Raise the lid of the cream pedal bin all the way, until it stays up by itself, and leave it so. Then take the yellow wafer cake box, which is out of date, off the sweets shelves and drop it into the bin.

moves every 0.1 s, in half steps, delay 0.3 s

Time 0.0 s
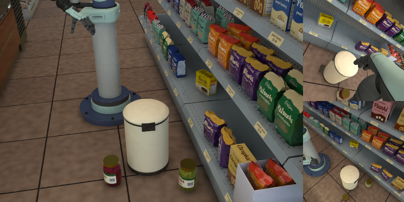C531 R404648679500600500599500487096t515488623i521606624m504606625r487607622l472604602e394526741

hold
R508510501499498502500
R522524501499492506500
R543546501500484511500
R562566503499478517500
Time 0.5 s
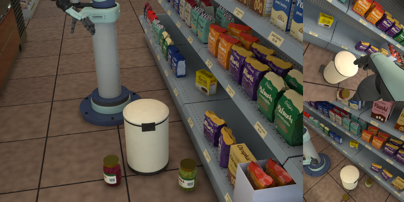C531 R404648679500600500599500487096t515488623i521606624m504606625r487607622l472604602e394526741

R576584505497472521500
R585592506497468523500
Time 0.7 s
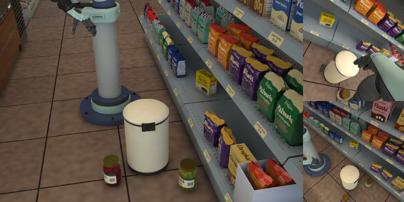C531 R407651680498600500599502489096t515488623i521606624m504606625r487607622l472604602e395527740

R587594505495466522500
R586592507493464521500
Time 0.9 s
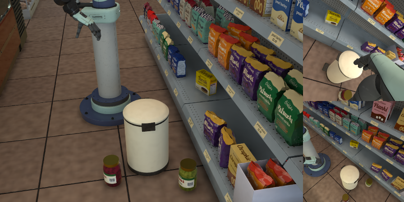C531 R414659680491600499600509499096t515488623i521606624m504606625r487607622l472604602e399530734

R585592506491464520500
R582590507489462519500
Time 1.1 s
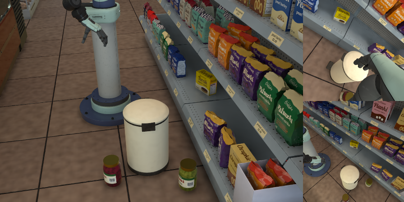C531 R422668680484599496598516510096t515488623i521606624m504606625r487607622l472604602e405534729

R579588508486462518500
R575584509484462517500
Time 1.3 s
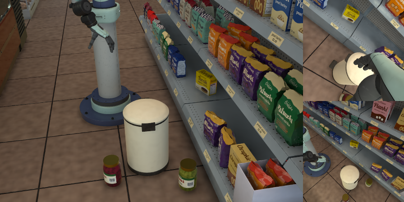C531 R427674681479598493596522518096t515488623i521606624m504606625r487607622l472604602e408536727

R573580508484464517500
R568576508482464516500
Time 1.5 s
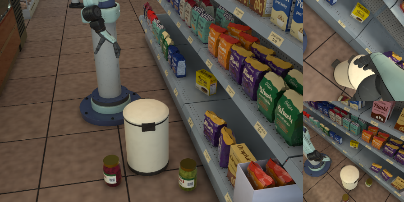C531 R435683681475596487592528528096t515488623i521606624m504606625r487607622l472604602e414541722

R564572508480464515500
R558568508479464517500
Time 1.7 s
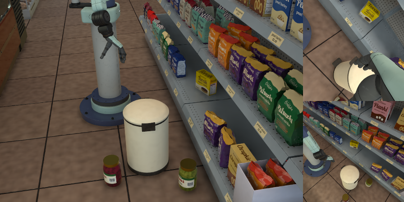C531 R441690682472594479586535537096t515488623i521606624m504606625r487607622l472604602e420545719

R553562508479466517500
R547556507479466517500
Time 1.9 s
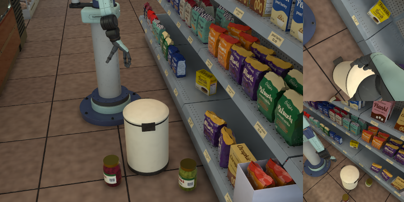C531 R447697682470591471579541545096t515488623i521606624m504606625r487607622l472604602e428550717

R541554507478466515500
R541558505478466515500
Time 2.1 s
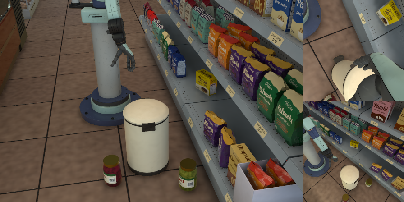C531 R452703682468587461572548550096t515488623i521606624m504606625r487607622l472604602e435554716

R545570507478466516500
R550580505475466517500
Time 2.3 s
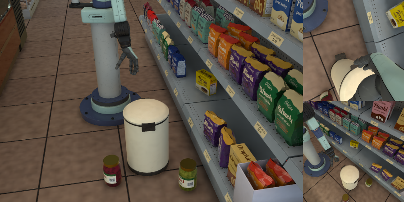C531 R458709683469581450561557555096t515488623i521606624m504606625r487607622l472604602e447560716

R550586505473468517500
R547584503474468515500
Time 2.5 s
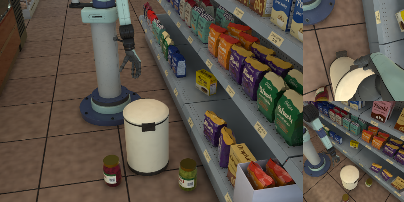C531 R460714683470577444555562556096t515488623i521606624m504606625r487607622l472604602e451563716

R540578504474470515500
R534572502476470516500e597594562
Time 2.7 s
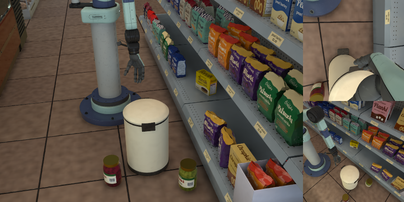C531 R465721683473571435545569556096t515488623i521606624m504606625r487607622l472604602e461570718

R527560503478474515500e580584561
R519546502484480512500
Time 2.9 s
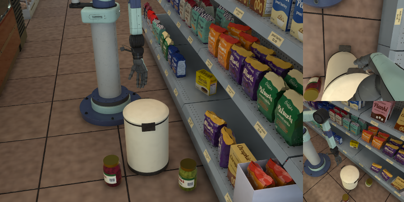C531 R469728683476564427536576555096t515488623i521606624m504606625r487607622l472604602e472578722

R511528500491488507500
hold
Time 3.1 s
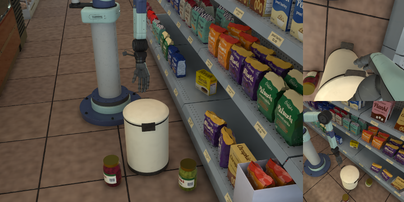C531 R473735682480557420527581551096t515488623i521606624m504606625r487607622l472604602e481587728

hold
R501500503500500500500
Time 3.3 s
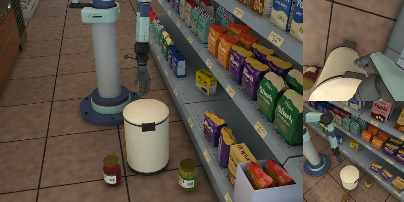C531 R474738683483552416521585549096t515488623i521606624m504606625r487607622l472604602e487594733

hold
hold
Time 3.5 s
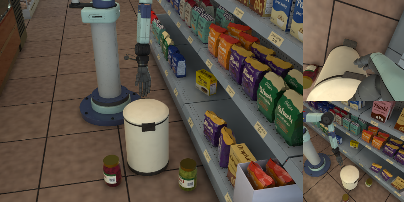C531 R475739682484551416520585548096t515488623i521606624m504606625r487607622l472604602e489596735

R498502499
R502508496497496503500
R504514495494490508500
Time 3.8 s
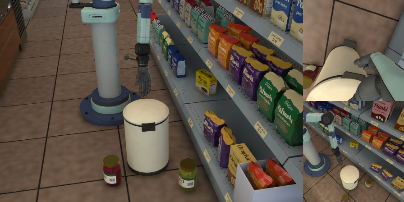C531 R475739683484551416520585548096t515488623i521606624m504606625r487607622l472604602e489596735

R508524492490482513500
R511528485486476516500
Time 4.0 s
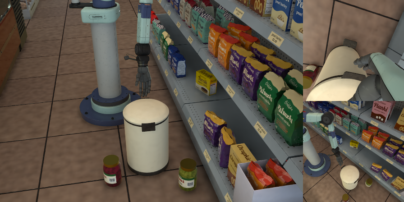C531 R475739682484551416520585548096t515488623i521606624m504606625r487607622l472604602e489596735

R510526476488480512500
R511516465492486509500
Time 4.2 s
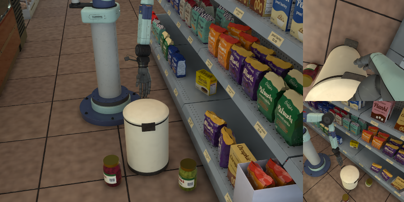C531 R476741682487548413514588546096t515488623i521606624m504606625r487607622l472604602e492601739

R507500464
R505486467
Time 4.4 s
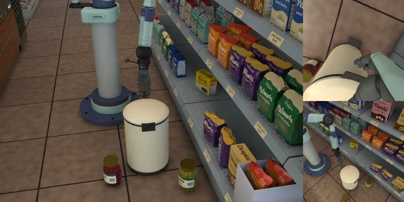C531 R477744680491544410506590543096t515488623i521606624m504606625r487607622l472604602e496607744

R503468479
R500454489
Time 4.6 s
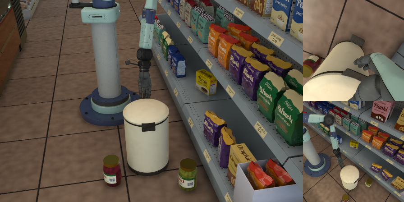C531 R478745677492542410504591542096t515488623i521606624m504606625r487607622l472604602e496608745

R501438494
R503424488
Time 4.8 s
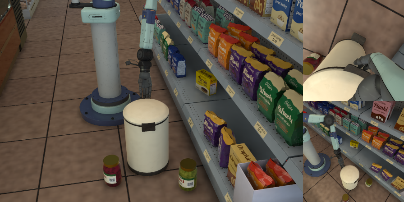C531 R478743674493542410503591542096t515488623i521606624m504606625r487607622l472604602e496609745

R503406477
R505392467i500498501
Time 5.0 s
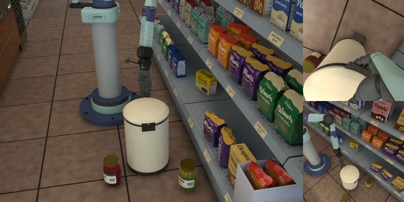C531 R478738674493542410503591542096t515488623i521607624m504606625r487607622l472604602e496605744

R506384457
R506382450500498500500i499497501
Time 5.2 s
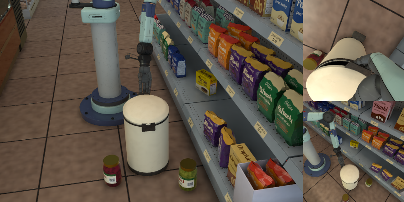C531 R478729672493542410503591542096t515488623i521607624m504606625r488607622l472604602e495594743

R506386441
R507390433i499497501
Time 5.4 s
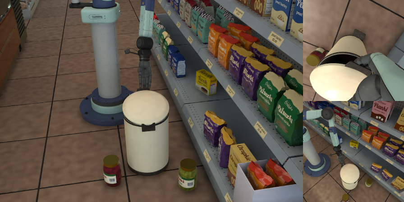C531 R479719669493543410503590542096t515488623i522608624m504606625r488607622l472604602e493585742

R509396423
R511402415498498499500e464446487
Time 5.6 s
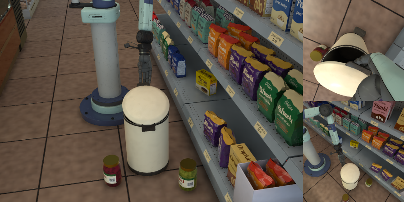C531 R479708664494543410503590543096t515488623i521606624m504606625r488607622l472604602e490576740

R511410409e466460483
R511420404i500501500e466476478
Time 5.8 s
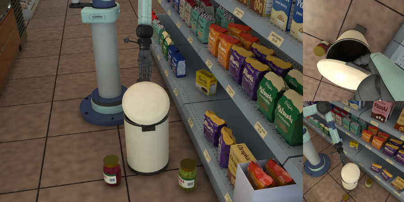C531 R480701659494543410503590543096t515488623i521605624m504607625r487607621l472604602e488572740

R513428396
R513438390500498500500r500498500
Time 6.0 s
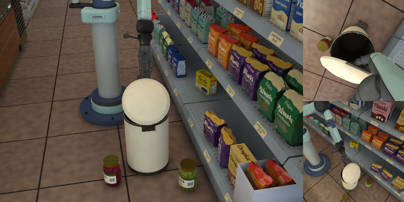C531 R481692652494542410503591542096t515488623i521605625m504607625r487608621l472604602e485566739

R514448384m500498500r500499500
R514458384
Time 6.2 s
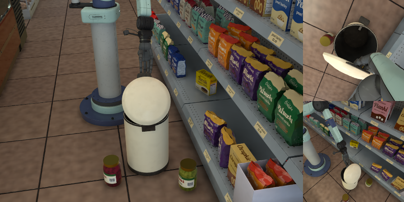C531 R482685643495542410503591542096t515488623i521605624m504607625r487608621l472604602e482564737

R515472391
R513480401
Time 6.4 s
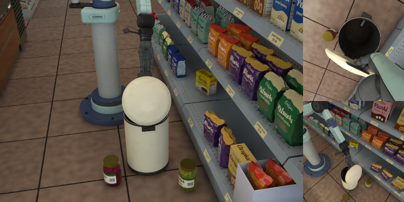C531 R484678630495543410502590543096t515488623i521604625m504607625r488607621l472604602e477565731

R511490420
R506494435m500499501
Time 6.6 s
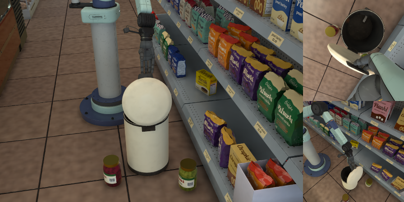C531 R485675619495543410502590543096t515488623i521604625m504607625r488607621l472604602e474569727

R506498450
R503500462
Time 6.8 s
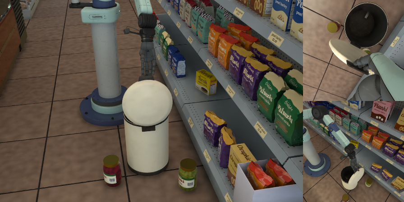C531 R486674613495543410502590543096t515488623i521604625m504607625r488607621l472604602e472572725

R505502478m500500499
R502500490
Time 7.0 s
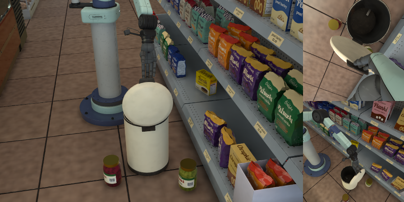C531 R487674606495543410502590543096t515488623i521604625m504606626r488607621l472604602e469579720

Rm500501500
hold
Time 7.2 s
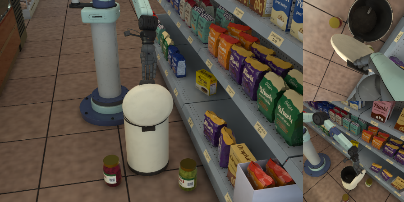C531 R487674604495543410502590543096t515488623i521604625m504606626r488607621l472604602e469581719

hold
R505500519503502497500m500499500
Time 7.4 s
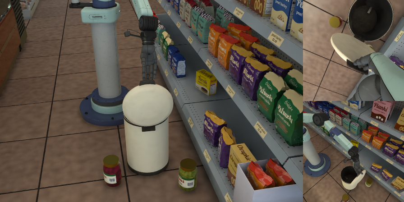C531 R487674604496542410502591542096t515488623i521604625m504607625r488607621l472604602e468583719

R511502544507504494500e514464517
R524506576513506490500e522446529
R533514595516508488500e525442533
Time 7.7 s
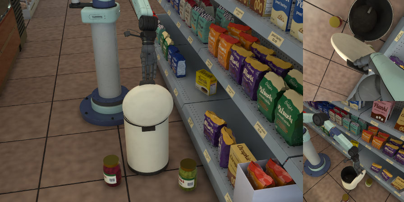C531 R487674604496543410502590542096t515488623i521604625m504607625r488607621l472604602e468583719

R540524598521510483500
R542532588524512480500
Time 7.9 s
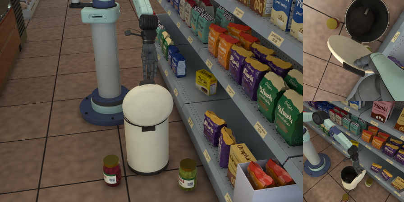C531 R488674608495545411505589545096t515488623i521604625m504606625r488607621l472604602e469580720

R549542583527514479500
R556552586528514480500
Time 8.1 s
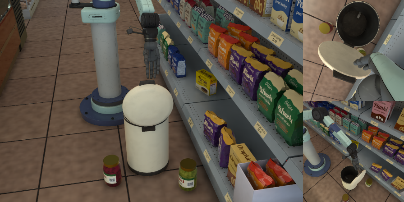C531 R493676620495551414512585551096t515488623i521604625m504606625r488607621l472604602e472572724

R563560591529514478500
R564562593527512479500
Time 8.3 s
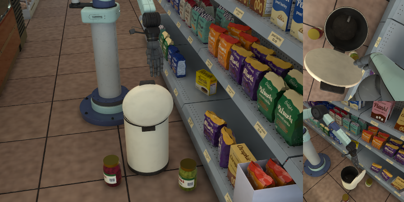C531 R497680628495558419519580557096t515488623i521604625m504606625r488607621l472604602e472570725

R564560593527512479500e505514498
R564560593527512479500e505518498
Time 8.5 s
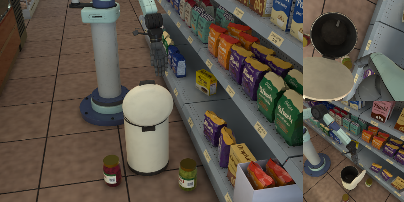C531 R501684634495564423525575561096t515488623i521604625m504606625r488607621l472604602e472570725

R562562593527514477500e501522494
R563562591527514477500
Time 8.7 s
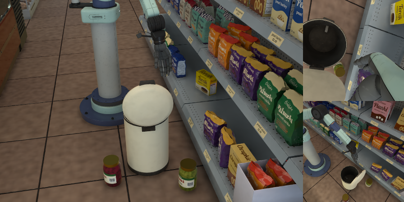C531 R507690643497570429533568566096t515488623i521604625m504606625r488607621l472604602e472571725

R563562591527512479500
R562562593527512479500
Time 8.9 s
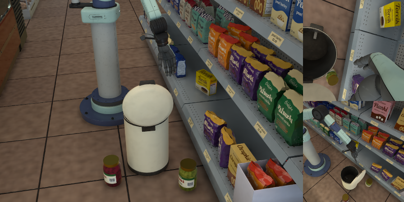C531 R514697654500578437542557571096t515488623i521604625m504606625r488607621l472604602e473574724

R562564593527512479500
R562562593527514479500
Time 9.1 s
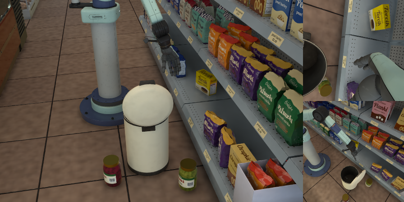C531 R519702660502582442547550573096t515488623i521604625m504606625r488607621l472604602e473575724

R565562592527514479500
R562562593527514477500
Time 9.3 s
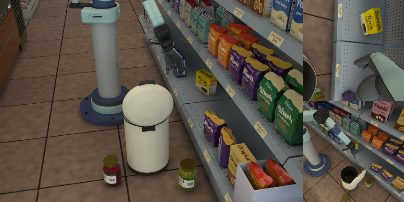C531 R524708669505586449553541574096t515488623i521604625m504606625r488607621l472604602e472578723

R562560588528514475500e484566482
R558556587531514474500e479574482
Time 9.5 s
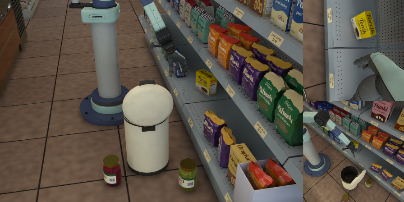C531 R530714678508589456558531575096t515488623i521604625m504606625r488607621l472604602e472582721

R557548579532516472500e473578482
R551542573532516472500e470580483
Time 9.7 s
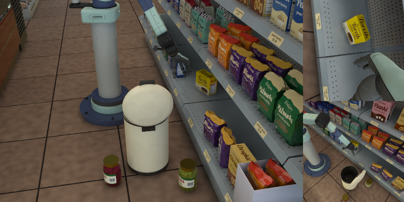C531 R536719686513592463563521574096t515488623i521604625m504606625r488607621l472604602e471588720

R556542577527514477500
R565542587521510481500
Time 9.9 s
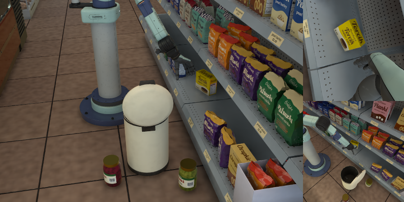C531 R543726696520594474569505572096t515488623i521604625m504606625r488607621l472604602e468598718

R572542595517508486500
R576536596517508486500
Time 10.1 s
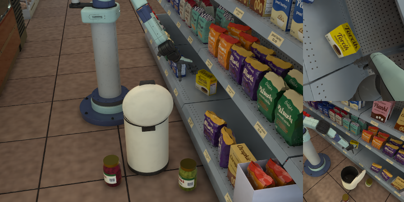C531 R547728702525595480572495569096t515488623i521604625m504606625r488607621l472604602e467601717

R578530595518510484500
R575524589518510484500
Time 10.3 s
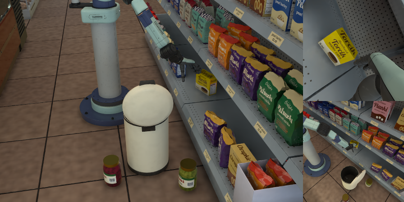C531 R553732710530594485574487566096t515488623i521604625m504606625r488607621l472604602e467608717

R562516573517508486500
R546510550512506488500
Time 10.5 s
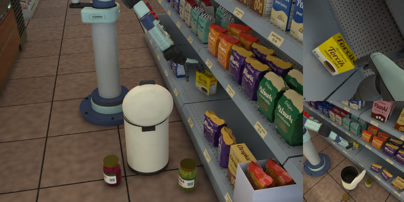C531 R560735719533594490575480564096t515488623i521604625m504606625r488607621l472604602e469614719

R525504528508504492500
hold
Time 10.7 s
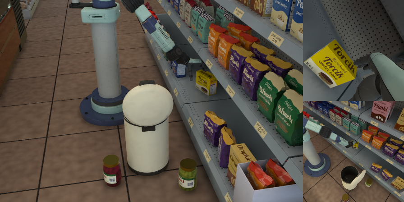C531 R569738729538592495576472559096t515488623i521604625m504606625r488607621l472604602e470623723

hold
hold
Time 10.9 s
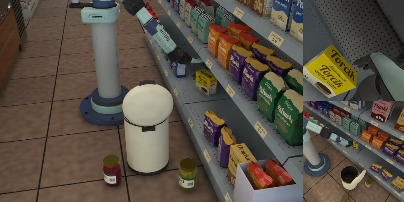C531 R571738731541591497576468557096t515488623i521604625m504606625r488607621l472604602e471625724

R509508515
R517516531
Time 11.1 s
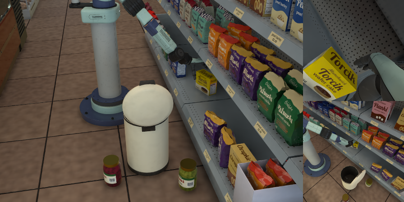C531 R572738733541591497576467557096t515488623i521604625m504606625r488607621l472604602e471627725

R528524551
R532526557
R530530557
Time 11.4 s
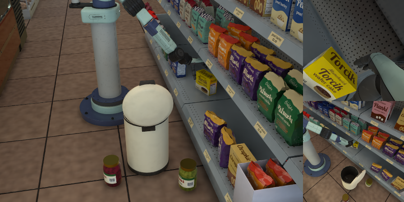C531 R573739734541591498576467557096t515488623i521604625m504606625r488607621l472604602e472628726

R526534540
R520536524
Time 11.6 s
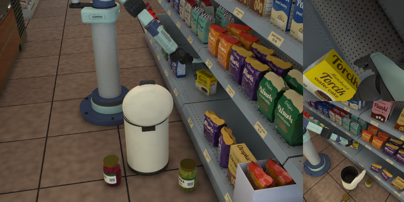C531 R575741739541591498576467557096t515488623i521604625m504606625r488607621l472604602e474631729

R516538509
R510536498
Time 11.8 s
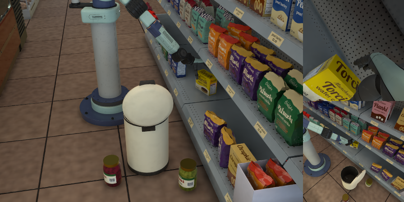C531 R578744744541591497576467557096t515488623i521604625m504606625r488607621l472604602e476634732

R506532496
R503520497
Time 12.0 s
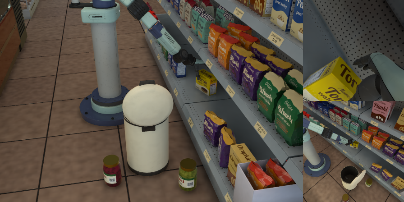C531 R580747746541591498576467557096t515488623i521604625m504606625r488607621l472604602e478637736

hold
hold
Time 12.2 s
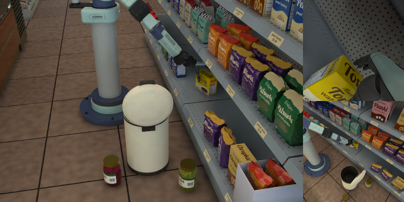C531 R580750745541591498576467557096t515488623i521604625m504606625r488607621l472604602e478639738

hold
Rt500504501i500495501m500495500r500494500l500497502
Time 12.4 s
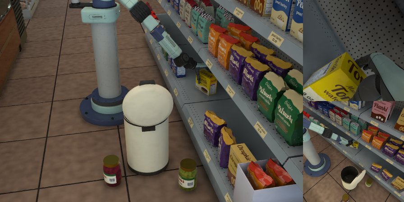C531 R581752745541591498576467557096t515488623i521604625m504606625r488607621l472604602e479642740

Ri500495501
Rt500507501i500498500m500495500r500494500l500497502
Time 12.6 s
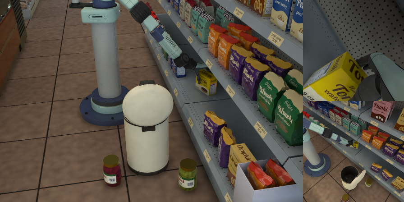C531 R581753745541591497576467557096t515488623i521604625m504606625r488607621l472604602e479642740

Rt500507500i501506498m500495500r500494500l500496502
Rt500506500m500495500r500494500
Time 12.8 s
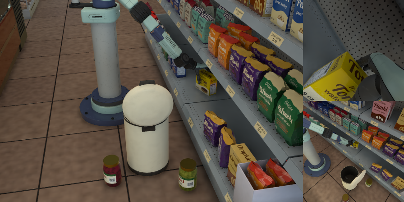C531 R581752745541591497576467557094t515491624i521598626m504602625r488602621l472602604e479642740

Rt500505500m500495500r500494500l500497501
Rt500506500m500495500r500494500
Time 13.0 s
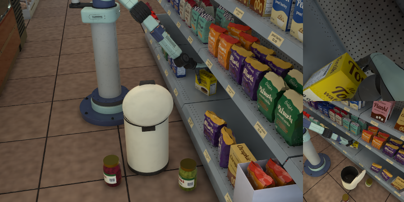C531 R581752745541591497576467557090t515494624i520597627m504600625r488600621l472601604e479642740

Rt500506500i500504499m500495500r500494500
Rt500502500m500495500r500494500l501490503
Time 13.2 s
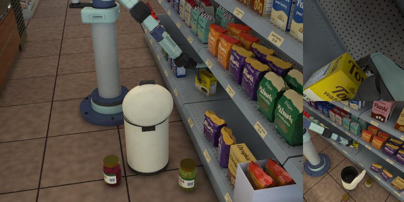C531 R581752745541591497576467557085t515498624i521600626m504597625r488595621l472598606e479642740

Rt500499500m500495500r500494500l501485503
Rm500495500r500495500
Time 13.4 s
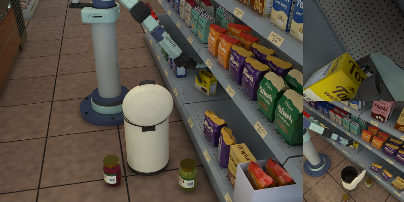C531 R581753745541591497576467557080t515502624i521601626m504593625r488590621l472597606e479642740

Rm500495500r500495500l500492501
Rm500495500r500495500l500499501
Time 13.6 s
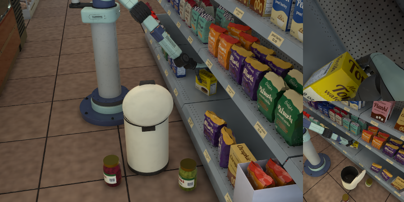C531 R581753745541591497576467557079t515502624i521603625m504590625r488587621l473587608e479642740

Rm500495500r500495500
Rm500495500r500495500
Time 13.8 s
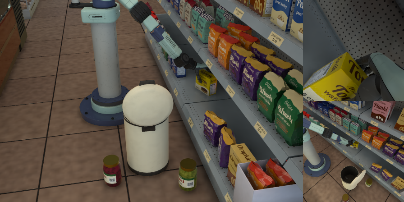C531 R581752745541591497576467557079t515501624i521604625m504587625r488584621l473583609e479642740

Rm500495500r500500501l500501500
Rm500495500r500501500
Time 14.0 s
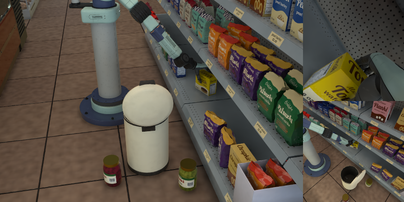C531 R581752745541591497576467557078t515501624i521604625m504584625r488581621l472583609e479642740

Rm500495500
Rt500506501i500498501m500499500r500506500l500505500
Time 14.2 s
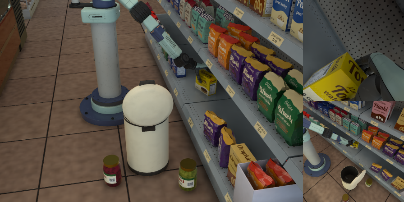C531 R581752745541591497576467557077t516501624i521604625m504581625r488580621l472583610e479642740

Rt500514501i500494502m500498500
Rt500521500i500491503m500496499
Rm500493498r500499500
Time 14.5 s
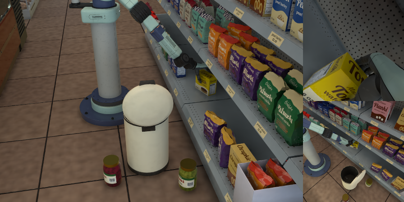C531 R581752745541591497576467557075t515501624i521603625m504579626r488583622l472586610e479642740

Ri500493501m500491497l500501500
Ri500495501m500492498r500498500
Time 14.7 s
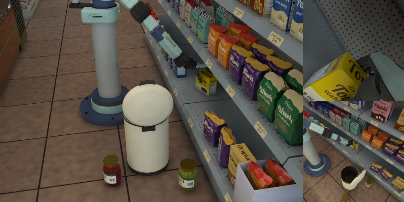C531 R581753745541591497576467557071t516505625i521600626m504581626r488586622l472589609e479642740

Rt501518499
Rr500501500
hold
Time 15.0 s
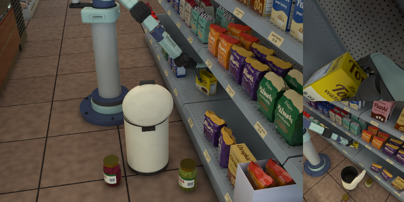C531 R581752745541591497576467557069t515505625i521598627m504580625r488585622l472589609e479642740

hold
R499484493
R497468481r500499500
R493452456e493454462
R487448431e493452462
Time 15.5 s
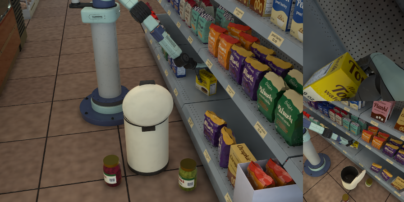C531 R581752745541591497576467557069t515504625i521597627m504579625r488585622l472589609e479642740

R481450409
R481456404
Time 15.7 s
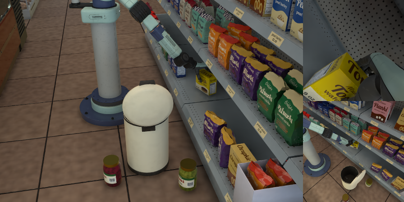C531 R581749743541591497576467557069t516504625i521597627m504579625r488585622l472589609e478638736

R482468420502500501500
R488476442
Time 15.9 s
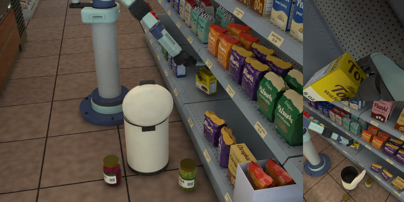C531 R580746738541591497576467557069t516504625i521597627m504579625r488585622l472589609e478635734

R492488468
hold
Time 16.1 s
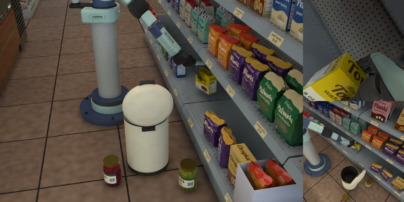C531 R577740728542591497575467557069t516504625i521597627m504579625r488585622l472589609e476631731

hold
hold
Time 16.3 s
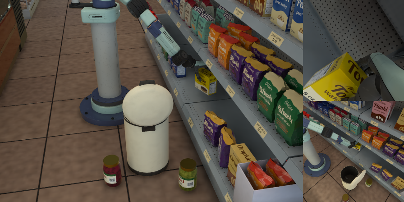C531 R576739724541591498576467556069t516504625i521597627m504579625r488585622l472589609e476631730

hold
R488494488498504499500
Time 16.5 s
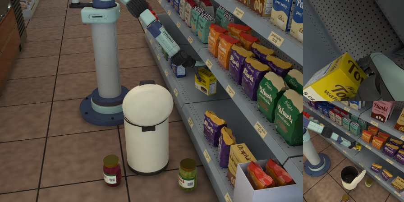C531 R576738722541591498576467556069t516504625i521597627m504579625r488585622l472589609e476631730

R470488474500508500500
R445478452500512500500
R425472437501516498500t500519499i499498500m500494499r500501500
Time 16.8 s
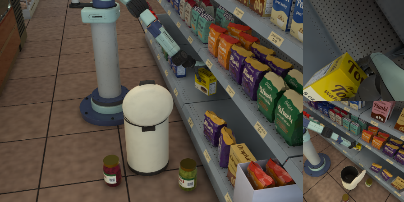C531 R576738722541591498576467556069t516504625i521597627m504579625r488585622l472589609e475630729

R412468427501518498500
R407468422500520500500
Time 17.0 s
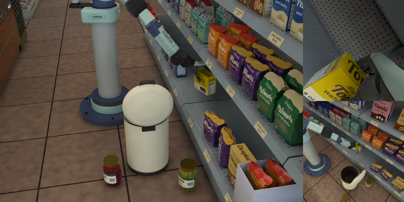C531 R574738720541591497577467555069t516504625i521597627m504579625r488585622l472589609e473629727

R408470421500518500500
R404472419500518500500r500499500e414462456
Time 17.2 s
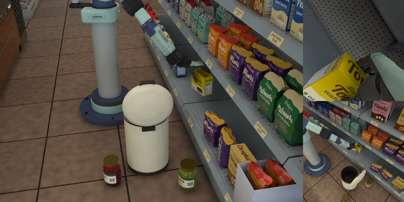C531 R568735714541591495579467551069t516504625i521597627m504579625r488585622l472589609e467625722

R404476421500518500500
R404476421500520500500
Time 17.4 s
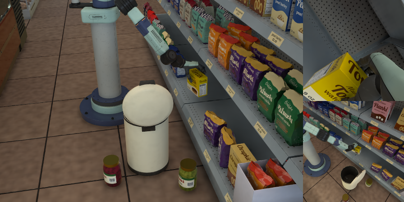C531 R559732707541591492582466546069t515504625i521597627m504579625r488585622l472589609e459621716

R404480421500520500500
R404482419501522498500
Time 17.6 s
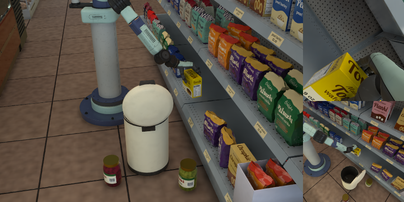C531 R549729698541591489585466540069t515504625i520597627m504579625r488585622l472589609e447617709

R402488420501522498500
R402490420500522500500
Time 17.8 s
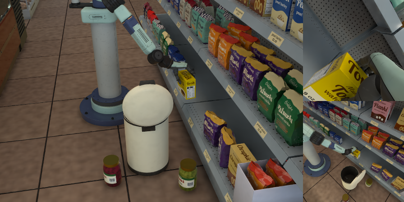C531 R542728692540591487587466536069t515504625i520597627m504579625r488585622l472589609e442615708

R402490420500520500500
R404488421500520500500e439484495
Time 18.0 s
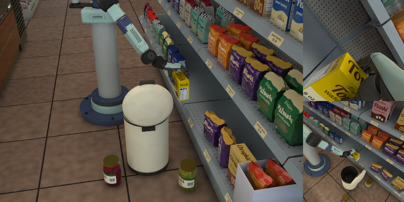C531 R531726683540590484589466528069t515504625i520597627m504579625r488585622l472589609e430614705

R402490420500520500500e444486498
R404490421500522500500e446488498
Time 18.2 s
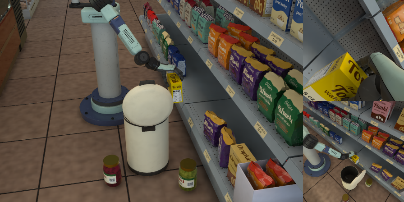C531 R524725677539590482591465524069t515504625i520597627m504579625r488585622l472589609e427613705

R402490420500522500500
R404494421500520500500
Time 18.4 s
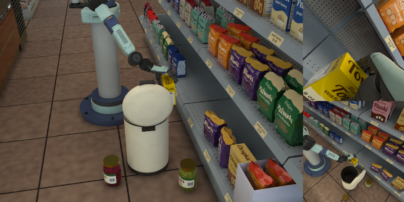C531 R515724670538590480592465518069t515504625i520597627m504579625r488585622l472589609e421612704

R412512427500518500500
R425534437500516500500t499519499r500501500
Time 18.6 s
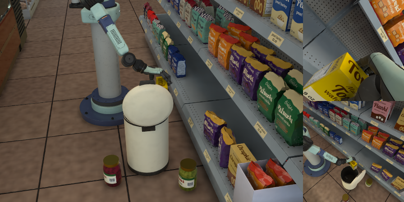C531 R506723663537590477593465512069t515504625i520597627m504579625r488585622l472589609e416611704

R449562458500512500500
R471580476
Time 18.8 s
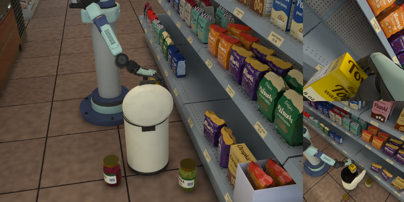C531 R495722653535590475594465504069t515504625i520597627m504579625r488585622l472589609e410611704

R490592493
R496592498
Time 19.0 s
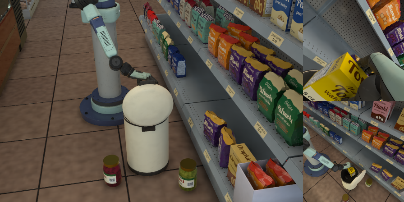C531 R489726648534590473594465499069t515504625i520597627m504579625r488585622l472589609e409615705

R502580501r500499500
R500560500
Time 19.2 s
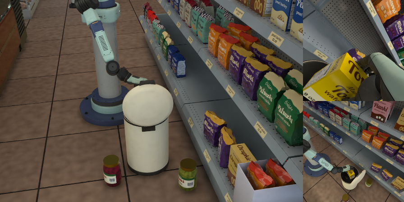C531 R487732646533590473594465498069t514504625i520597627m504579625r488585622l472589609e410619706

R500534500
R500514500
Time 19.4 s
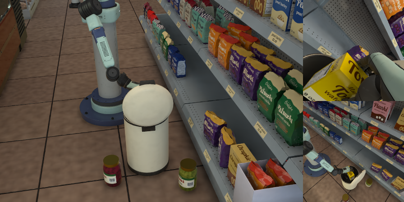C531 R486740646533590473594465498069t514504625i520597627m504579625r488585622l472589609e413628708

hold
hold
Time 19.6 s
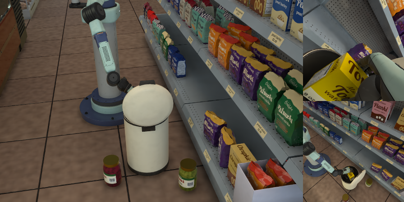C531 R486747646533590473594465498069t514504625i520597627m504579625r488585622l472589609e417635711

hold
R500496500t501514500i500498501m500496500r500501500
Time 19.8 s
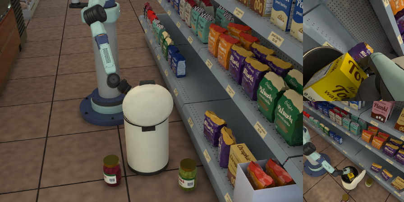C531 R486748646533590472594465498069t514504625i520597627m504579625r488585622l472589609e417637712

R500494500t500505500i500499500m500498500r500501500l500501500
R500488500t500499500i500501500m500501500
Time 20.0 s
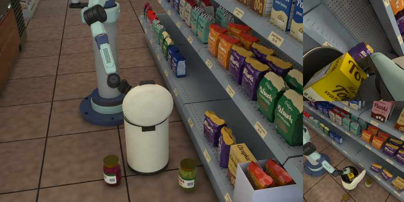C531 R486749646533590472594465498069t514504625i520597627m504579625r488585622l472589609e418637712

R500482500t500496500i500502499m500502499r500503500l500503499
R500458500t500495500m500504499r500505500l500505498
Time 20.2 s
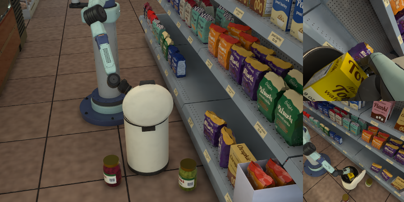C531 R486748646533590472594465498069t515505625i520597627m504580626r488585622l472589609e417637711

R499434502t500485498i500504499m500524500r500517500l501509496
R496406514i500506499m500522500
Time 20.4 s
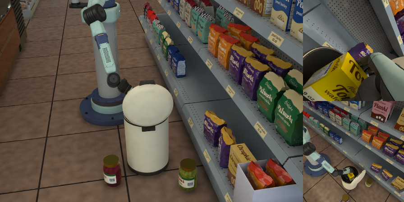C531 R486747646533590472594465498072t515503625i520598627m504581626r488585622l472590609e417636711

R495390531i500505499m500517500r500510499l499511495e436382476
R494384548m500506499r500506499e426380485
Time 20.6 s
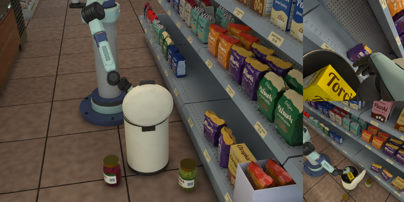C531 R486742646533590472594465498084t515496624i521600626m504590626r488593622l473593608e413629709

R492394558i500502499e427394497
R493416551r500503500e437422503
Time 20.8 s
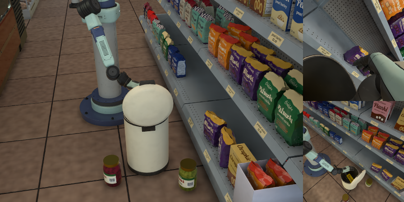C531 R486732648533590472594465498096t515488623i521603625m504604626r487602622l473598605e407619706

R496440540l500502499e451452507
R499466522e471478507
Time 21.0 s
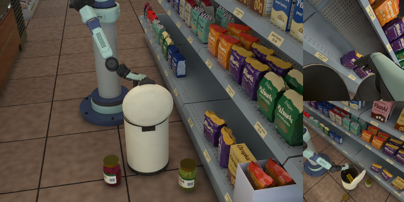C531 R486724652533590472594465498096t515488623i521604625m504606625r487605621l472602603e404613705

hold
hold
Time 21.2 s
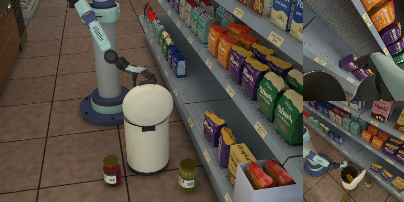C531 R485716656533590472594465498096t515487623i521605624m504607625r487607621l472603603e397605706

hold
hold
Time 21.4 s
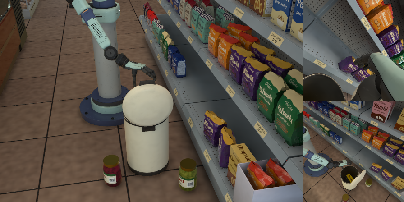C531 R485714658533590472594465498096t515487623i521605624m504607625r487607622l472604602e394602706

hold
hold
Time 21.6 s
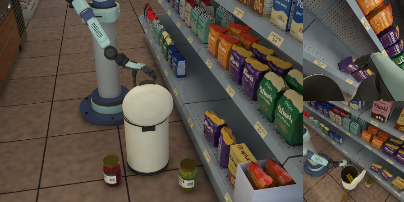C531 R485713658533590472594465498096t515487623i521605624m504607625r487607622l472604602e393602706

hold
hold
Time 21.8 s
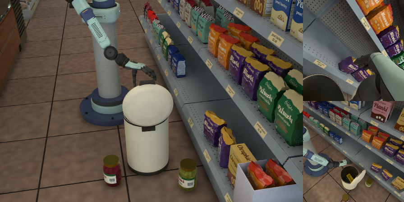C531 R485714658533590472594465498096t515487623i521605624m504607625r487607622l472604602e393602706

hold
hold
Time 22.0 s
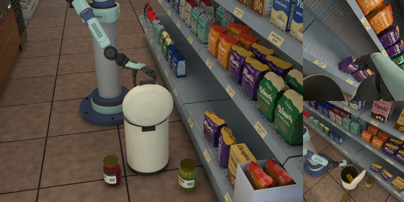C531 R485714658533590472594465498096t515487623i521605624m504607625r487607622l472604602e393602706

hold
hold
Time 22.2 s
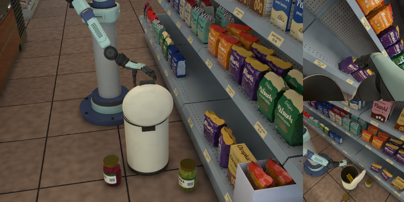C531 R485714658533590472594465498096t515487623i521605624m504607625r487607622l472604602e393602706

done
